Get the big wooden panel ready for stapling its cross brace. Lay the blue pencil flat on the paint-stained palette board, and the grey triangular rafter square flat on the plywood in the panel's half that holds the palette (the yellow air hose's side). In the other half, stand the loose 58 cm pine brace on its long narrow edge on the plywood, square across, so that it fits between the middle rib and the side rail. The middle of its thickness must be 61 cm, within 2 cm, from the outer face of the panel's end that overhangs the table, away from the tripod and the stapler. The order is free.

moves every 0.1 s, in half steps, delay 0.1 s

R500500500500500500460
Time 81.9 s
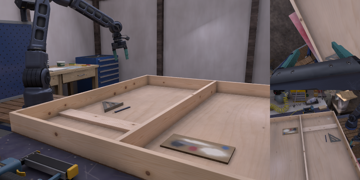C513 R474540679516599501571489431110e359429636

R515500489502498496460
R534502472503496489460
R559502449504494480500
R578500428505492473460
R587498412506492468460
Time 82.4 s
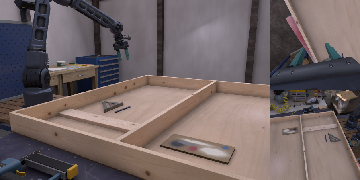C513 R481541673524597503572484432062e360428634

R585494400507492466500
R579492394506490465500
R575490390506490465500
R564490395506490468500
R551492404505492473500
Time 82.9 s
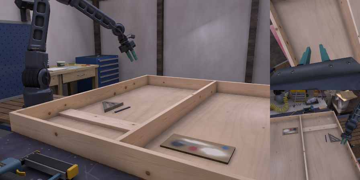C513 R499539650548587510571469437030e364427624

R537494417504492478500
R527498429505492482500
R518498440505494485500
R513500447505494487500
R510500452503494489500
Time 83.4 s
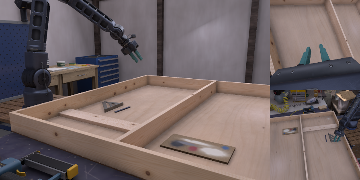C513 R506538633560578516569460439030e366425613

R508502452503492489500
R502504452505492490500
R501506450505492490500
R498510448507490490500
R494516440507490490500
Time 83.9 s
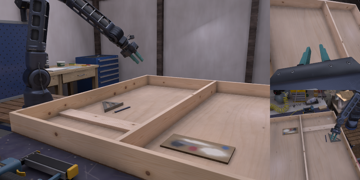C513 R507539622565573523569457442030e366425607

R483526429512486492500
R471538418513484493500
R455554413516482496500
R443566417520482501500e551510505
R434574425521484508500
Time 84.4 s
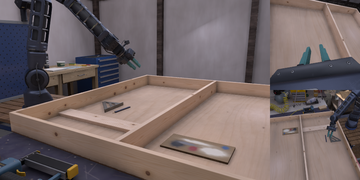C513 R501548604565566537573459446030e371425604

R426582435522486512500
R422586444522490515500
R419590450522492518500
R417592460523494522500
R416594465523496525500e608540496
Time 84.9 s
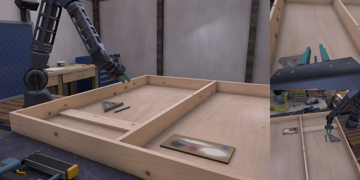C513 R484567591554564554581476447030e387429605

R422590474523498525500e606544494
R431580482520500522500e598544491
R449560489515500516500
R470536495508500512500
R487516498
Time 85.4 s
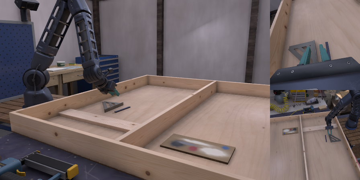C513 R469584586544563564584498445030e410439602

hold
hold
hold
R507518513
R512536522
R515556525
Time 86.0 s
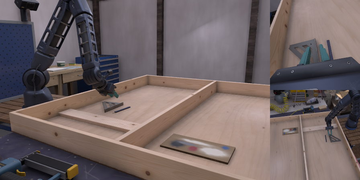C513 R468587587542563565584500445030e413440602

R511562517
R507556510e565544505
R501542504e549534503
R500522500
hold
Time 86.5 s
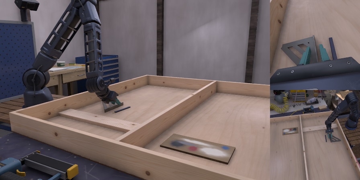C513 R470599590542563565584500445030e426449604

hold
R500500500
hold
R500500500500500500470
hold
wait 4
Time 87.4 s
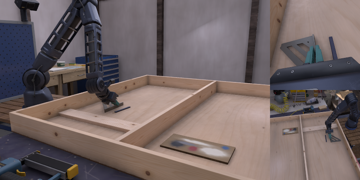C513 R470600590542563565584500445006e428450604

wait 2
R504484499500506500500
R510468496500512500500
R523456490500526500500
R535454482501536501500
R549454477503544500500
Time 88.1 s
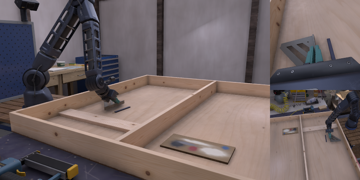C513 R472595589547564561580499439005e422446604

R558454471501546499500e448470515
R565456467500546500500
R571454465500546500500
R580454459500546500500
R585456457500546500500
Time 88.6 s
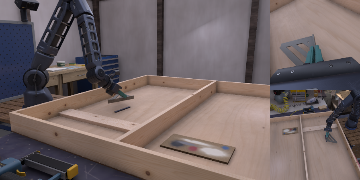C513 R485585582565563542554500416005e410439607

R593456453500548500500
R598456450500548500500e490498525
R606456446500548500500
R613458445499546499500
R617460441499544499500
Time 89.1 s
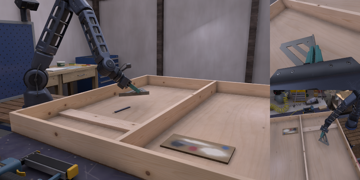C513 R506576571576564515520500402005e406437611

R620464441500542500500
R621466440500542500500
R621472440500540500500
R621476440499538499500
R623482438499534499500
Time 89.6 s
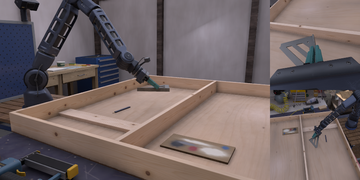C513 R533568558576564489486500401005e415442614

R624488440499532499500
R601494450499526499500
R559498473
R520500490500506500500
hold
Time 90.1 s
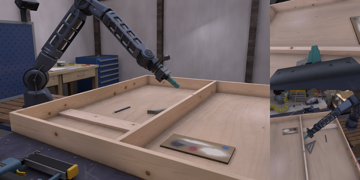C513 R556565546573563473465500406000e428451612

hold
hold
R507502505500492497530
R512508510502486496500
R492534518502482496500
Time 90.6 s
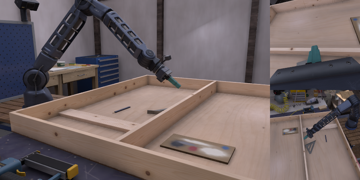C513 R557565546573563474466501406000e429451612

R462558524500482497500
R432576524500486500500
R421576518500494506500
R424568512500500508500
R435554509500502508500
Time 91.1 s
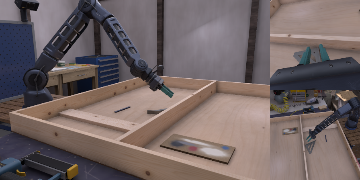C513 R546579551575563482476501403030e432455618

R454538507500502506500
R473522503
R489510502500502503500
hold
R500500500
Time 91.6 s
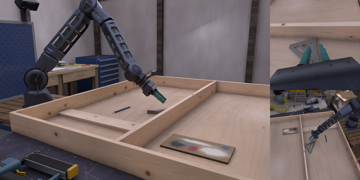C513 R538586552573566481474500403030e433456622

hold
hold
R514518498
R526536495
R528556496
R520560495
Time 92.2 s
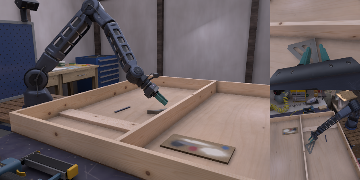C513 R541590552573566481474500403030e436458622

R511554498
R504540499
R500522500
hold
hold
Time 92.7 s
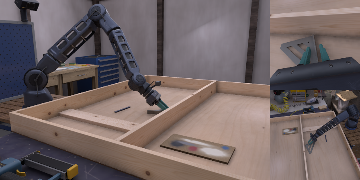C513 R543600551573566481474500403030e444467624

hold
R500500500500502500470
hold
hold
hold
hold
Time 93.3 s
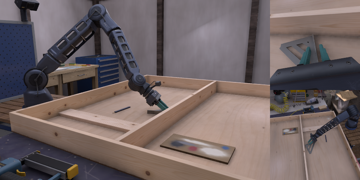C513 R543600551573566480473500404030e444468625

hold
hold
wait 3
R493474507500494500500
R487444512500488500500
R485404516500478500500
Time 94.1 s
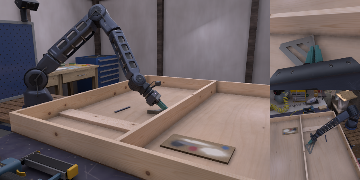C513 R543599552572566480474500403005e444467624

R492384512503470500500
R511374498501466499500e416416403
R532378479501466499500e437442408
R560396459500472500500e473476424
R577414439500480500500e508502438
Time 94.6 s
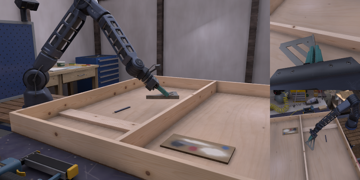C513 R544575553575566497496500400005e427449608

R592442429500488500500e540528452
R598462423e561548460
R601488418501500499500e575562466
R602506416501506499500
R600530416501510499500
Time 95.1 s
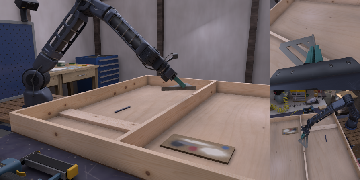C513 R564562537575566504505500400005e435455597

R598546420499516499500
R588568424499520499500e583596475
R579584432499524499500
R566600442501528499500
R553610451501530499500
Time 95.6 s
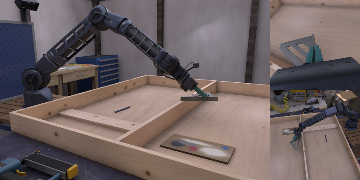C513 R585574519574567495493500400005e454476590

R537608466499528499500e554584497
R524598475499524499500e542570502
R512574489499516499500e530550503
R503550494500510500500e518532499
R500524500
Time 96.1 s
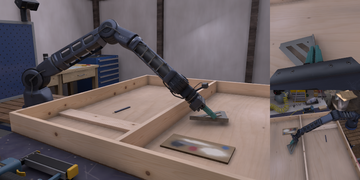C513 R593597511572566480474500403005e466494588

R500508500
hold
hold
R500500500501500499525
hold
hold
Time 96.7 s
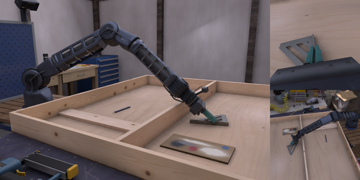C513 R593600511572566479472500404005e467495588

R500500500500500500500
hold
hold
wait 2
R498474504500494500500
R494446508500488500500
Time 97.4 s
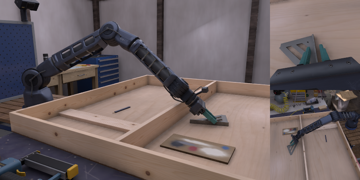C513 R593600511572566479472500404030e467495588

R479412522500476500500
R460402537501466499500e449420498
R437402550500460497500e438406500
R420414558500458497500e431404501
R405430563501458499500e426406500
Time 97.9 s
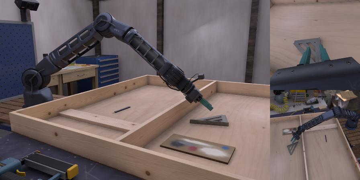C513 R587583516575565493491500400030e458481588

R395442564500460500500e425412501
R390456566500464500500e425418504
R385466568500466500500e425424504
R383476567501466501500e428432504
R380484567501466501500e429438503
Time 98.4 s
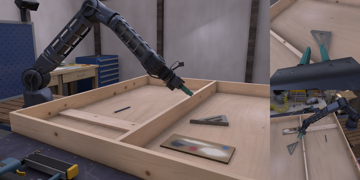C513 R564570531575564515520499402030e441461588

R380492567501468501500e432444503
R378498566501470501500e435448503
R377504564501470501500e438454503
R376510563501472501500e442460502
R377518562500472500500e446464501
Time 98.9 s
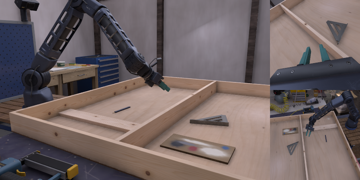C513 R537568545569564533543500410030e425448589

R379524560500472500500e452470501
R379530560500472500500e458474498
R380534559500474503500e463478499
R380540556500474503500e470484497
R382546555500474503500e480488496
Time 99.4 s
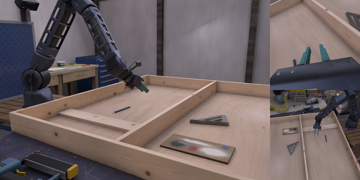C513 R510573559561564546561499421030e414441589

R383552553501476501500e489494494
R387556552501478501500e499500493
R401556543500480500500
R418550535499482501500
R445536523499488501500
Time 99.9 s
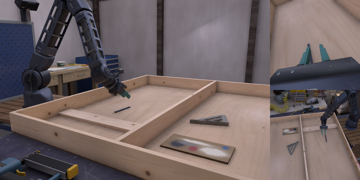C513 R484584570552565556574500433030e411440588

R470520514
R488508505501496501500
hold
hold
hold
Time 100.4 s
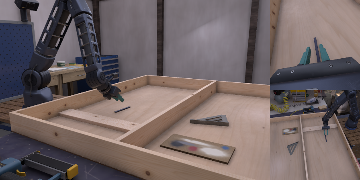C513 R477589574548565559578500437030e413441587

R509518510
R516536520
R519556523
R512560516
R508554509
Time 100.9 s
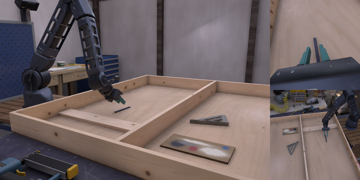C513 R479594576547565559578500437030e419444587

R503540503
R500522500e524516502
hold
hold
R500500500
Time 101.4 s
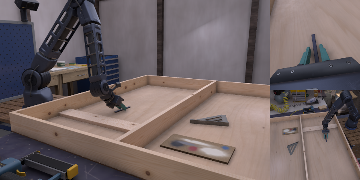C513 R480603577547565559578500437030e427450586

hold
R500500500500500500470
hold
hold
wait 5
R506478495500504500500
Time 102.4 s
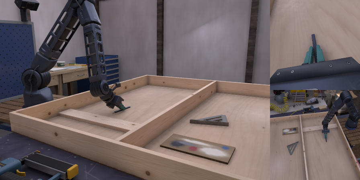C513 R480603577547565559578500437012e427450586

R512456484500510500500
R527432461499522499500
R542424439500532500500
R554422420500536500500
R562428408500538500500
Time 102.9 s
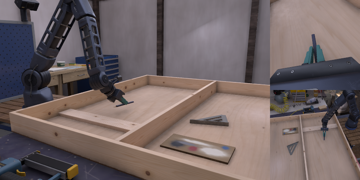C513 R485591570555565552568500427012e418444587

R566434401499536499500
R566442398499536499500e486492499
R566446398500534500500
R568452397500534500500
R569456392500532500500
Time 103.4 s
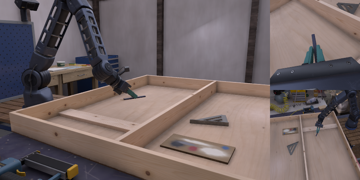C513 R500577547567565535546500411012e411440587

R571462391499532499500
R571468391499532499500
R571472391499532499500e536522489
R570478390500532500500e543528488
R571480388500530500500e547532486
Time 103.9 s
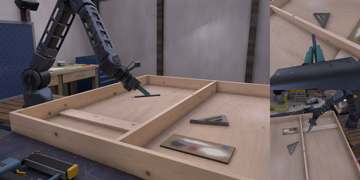C513 R516569522574565517522500403012e416443583

R571486388500532500500e550536481
R571492388499532499500e553540478
R571500388499532499500e558546477
R570508387499532499500
R570516387500532500500
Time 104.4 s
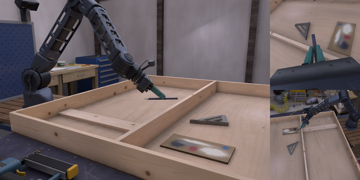C513 R532567496576565499498500400012e428452579

R570524390500534500500
R567534392500534500500e571572470
R564546395497534500500
R561560401497534500500
R558572406499534499500
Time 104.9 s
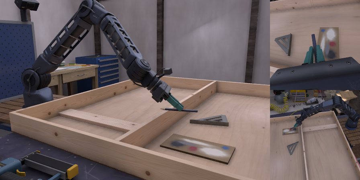C513 R547574471573565479472500404012e443466571

R550586416500534500500
R541596427500532500500e563596471
R532596446499528501500e556588481
R521588461497522500500e546576488
R512566478499514499500e530554491
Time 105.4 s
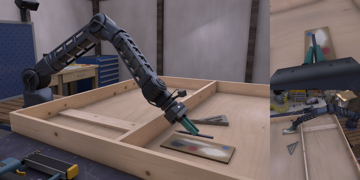C513 R557593454566565462450500413012e457487564

R505546490e520534495
R500524497500502500500
hold
hold
R500500500500500500520
hold
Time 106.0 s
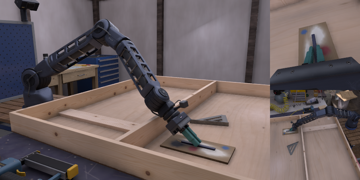C513 R558601452564565459446500416012e461494563

hold
hold
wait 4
R501498501
hold
hold
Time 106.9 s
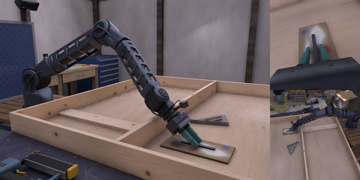C513 R558601452564565459446500416032e461494563

hold
R491478505500502500540
R481452512500506500540
R458426528501510501540
R439420543503512503540e455410552
R421420553503514503540
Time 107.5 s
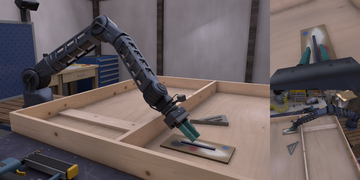C513 R555594454563565457443500418032e458488566

R413426559503514503540
R405434563504514504539
R401442567503512506500
R397454568504512507500e423412552
R397462574504510507500
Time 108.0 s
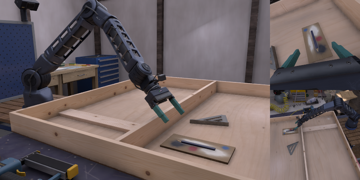C513 R536577468557567452435500424110e443465579

R394470574507508507500
R392478575507506507500
R389486575507504507500
R391496579508502509500e411438528
R389502578508500512500
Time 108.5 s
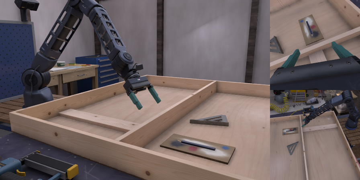C513 R512570484550572452431500428110e424448589

R391510579508498512500
R389516578509498510500
R391524579511496512500
R392532578512494513500
R393540579512490516500
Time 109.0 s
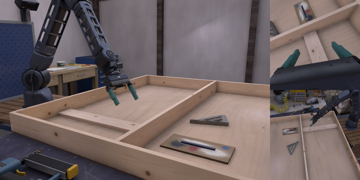C513 R488572502545579457432500427110e404436593

R396550576513486518500
R401556575515484519500
R414560563516482518500
R433558551515482516500
R456542529511486512500
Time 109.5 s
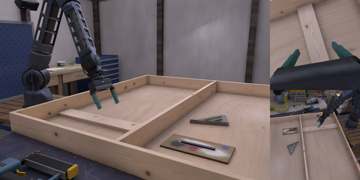C513 R465582519538588470440499420110e393431595

R478526518507490507500
R493510507
hold
hold
hold
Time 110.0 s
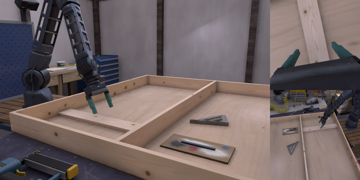C513 R459588523535591478446500416110e395432593

R500510500
R499522499
R499536499
R499546499
R500550500
R500550500
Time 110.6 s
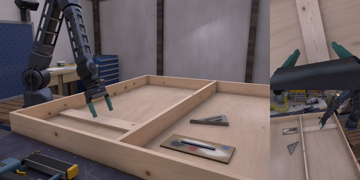C513 R459594523535591478446500416110e399434590

R500542500
R500534500
R500520500
hold
R500502500
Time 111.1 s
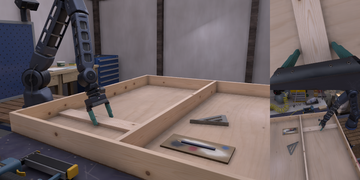C513 R459603523535591478446500416110e411439590

hold
hold
R500500500500500500462
hold
hold
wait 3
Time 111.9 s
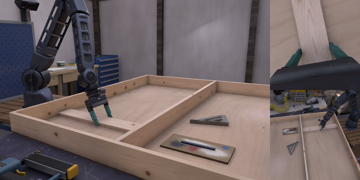C513 R459603523535591478446500416089e412440590

hold
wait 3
R500480500
R500462500
R499442499
R500434500
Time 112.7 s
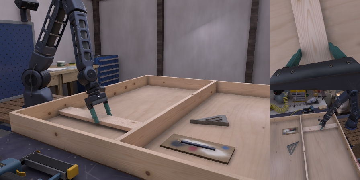C513 R459600523535591478446500416089e408438589

R500432500
R500434500
R500438500
R500440500
R500442500
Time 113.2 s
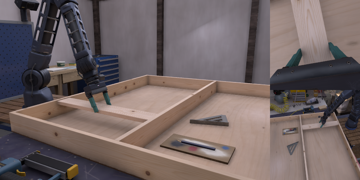C513 R459586523535591478446501416089e392431592

R500444500
R500452500
R500464500
R500480500
hold
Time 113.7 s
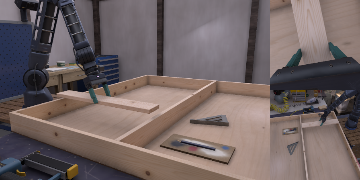C513 R459575523535591478446500416089e385428599

hold
hold
R501496480
R503494456
R506492424
R507492404
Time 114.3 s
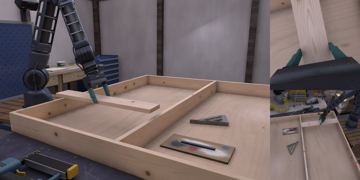C513 R459575519535591478446500416089e385429599

R509494386
R508496376497502500500
R508498370
R507498371
R507498371500502500500
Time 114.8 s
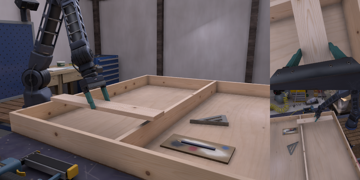C513 R461574492535591477446500416089e399434588

R508500373e571544435
R508502373
R508504373499502499500
R507506371
R508510376
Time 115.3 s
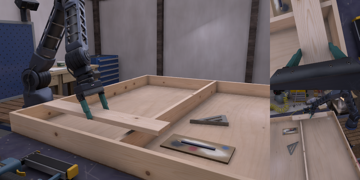C513 R463575463535591477445500416089e414444573

R507516390
R507518410
R502520441
R501520469
hold
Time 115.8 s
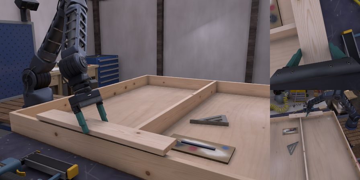C513 R465580442535591477445500417089e423455557

R499506499
hold
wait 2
R501500501500500500521
hold
hold
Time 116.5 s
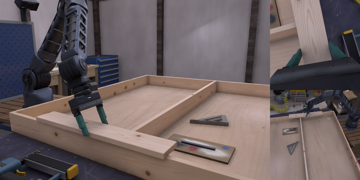C513 R465581441535591477445500417089e424456555

R500500500
hold
hold
R500500500499498501500
R500498500491498505500
R501494501483496508500
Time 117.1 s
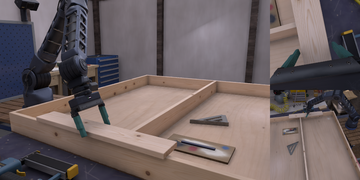C513 R465581441535591477445499416110e424456555

R503492503473494512500
R501492501464494514500
R506492503458492517500
R504492504457492518500
R507492505457492518500
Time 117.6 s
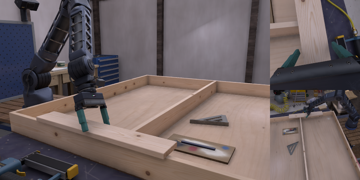C513 R465580441527586456451473417110e425454563

R507494505457492518500
R505496506460494518500
R505496506461494517500
R508498509461492517500
R505498506458492517500
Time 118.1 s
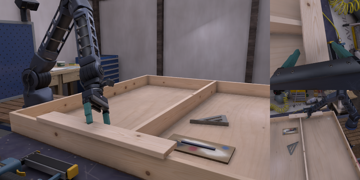C513 R467579443519571432461442428110e422451567

R508498509458492517500
R508498509458492517500
R508498506458492517500
R508500506457492518500
R508502506457492518500
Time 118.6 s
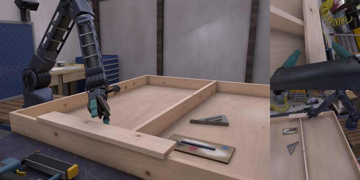C513 R468578444516548414475417450110e422451564

R505502506457492518500
R503504503457492518500
R503504503458492517500
R503506500458492517500
R503506500461492517500
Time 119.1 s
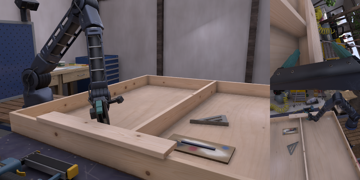C513 R469579445517519403490403479110e435461565

R501506499467494514500
R497504497474496510500e545548505
R499502499484498506500
hold
hold
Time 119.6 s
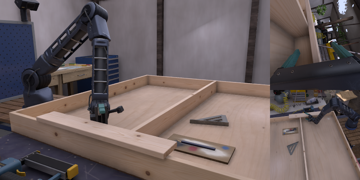C513 R470580445520500402500400500110e446472566

hold
R500500500500500500460
R500500500500500500460
R500500500500500500460
R500500500500500500460
R500500500500500500460
R500500500500500500460
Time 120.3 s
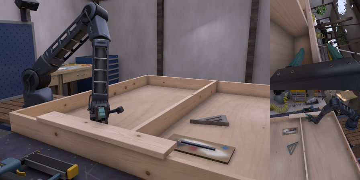C513 R470580445520500402500400500070e447473566

R500498500500500500460
R500498500500500500464
hold
hold
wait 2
R504476502503500497500
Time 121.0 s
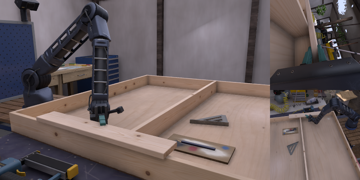C513 R470580445520500402500400500019e447473566

R514452503507500493500
R533422513518502487500
R553412525525502480500
R563408542529502476500
R567418555532500473500
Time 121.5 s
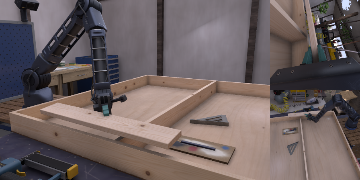C513 R475569447519509402493401490019e437461570

R565430571532500473500
R562438582532500473500e427440551
R560448594532500473500
R557454603534502472500
R553462611534502472500
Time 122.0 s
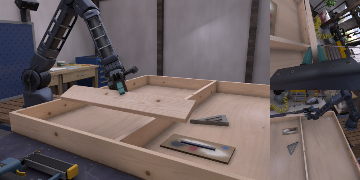C513 R489554463522530407472411464019e419445581

R552470618534502474500
R546476624532500476500
R543482626532500476500
R539488628529502476500
R536492630529502476500
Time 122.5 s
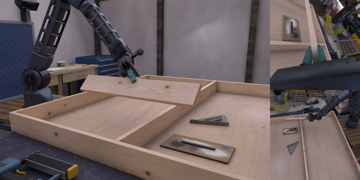C513 R500548490528549418454431443019e405436589

R531498631529502479500
R529500631528502480500
R526506631526502481500
R521508633525500480500
R519512632523500481500
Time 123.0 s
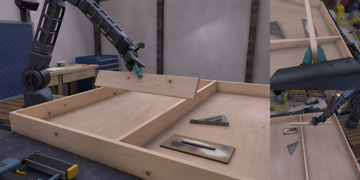C513 R508548519536561430443455432019e396432595

R514514634522502482500
R512518634520502484500
R507518632520502484500
R505522632519500485500
R500524630520500487500e492498529
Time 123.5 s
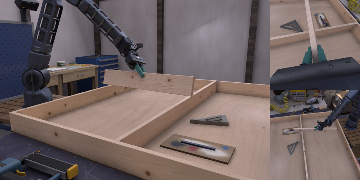C513 R511551550544567440436477427019e391431600

R496528631518500487500
R491530628516500488500
R486532624515500489500
R482532617512500492500
R482528598510500493500
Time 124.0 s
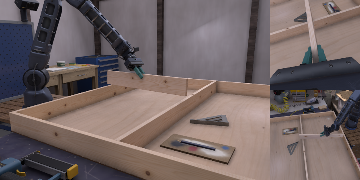C513 R510558579551570449434494425019e390430606

R483522573507500496500
R488512541
R495504518
hold
hold
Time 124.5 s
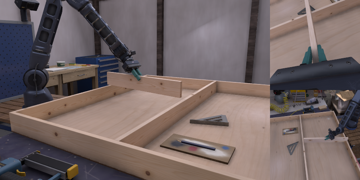C513 R507563594553571453433500425019e391431610

hold
R500508500
R499522501
R499538501500496500500
R499548501500490500500
R501554501500484500500
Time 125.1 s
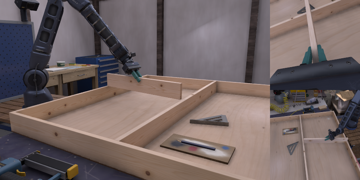C513 R507566594553570453434500425019e393432611

R500556503500482500500
R500558503501484501500
R499558501501488501500
R496554501501492501500
R497548503
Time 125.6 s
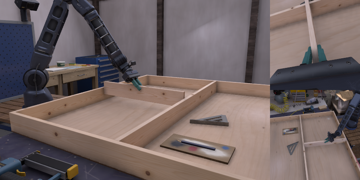C513 R508579594558571460443500418019e402435612

R497536503
R496528501500498500500
hold
R496506501
hold
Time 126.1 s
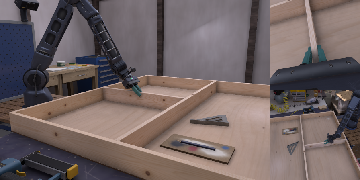C513 R508588594560570461446500416019e409439612

hold
R500498500500500500500
hold
hold
hold
R500500500500500500529
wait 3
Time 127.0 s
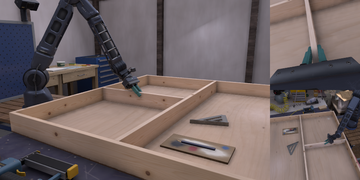C513 R508588594560570461446500416025e409439612

hold
hold
R500498500
R499484501
R497466503501500501500
R491440505
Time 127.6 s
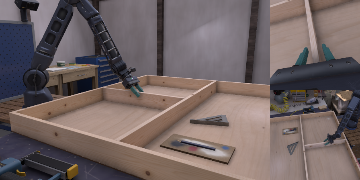C513 R508587594560570461446500416048e408438612

R486422508
R477414513
R471418519
R469432520
R472450517
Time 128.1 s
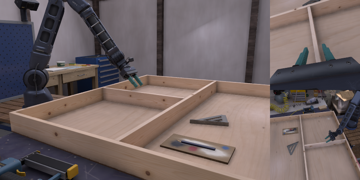C513 R504571597560571462446500416048e392431610

R483472511
hold
hold
hold
hold
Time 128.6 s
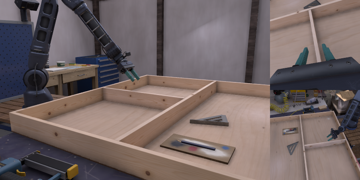C513 R500564599559571462446500416048e384429608

R500498500
hold
hold
hold
hold
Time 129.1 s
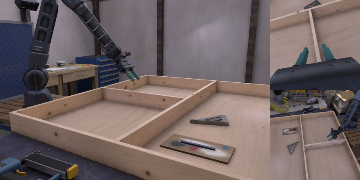C513 R500564599559571462446500416048e384429608

hold
hold
hold
hold
hold
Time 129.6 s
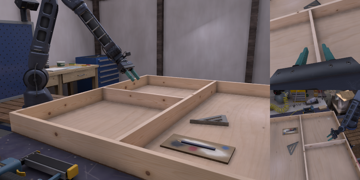C513 R500564599559571462446500416048e384429608

done
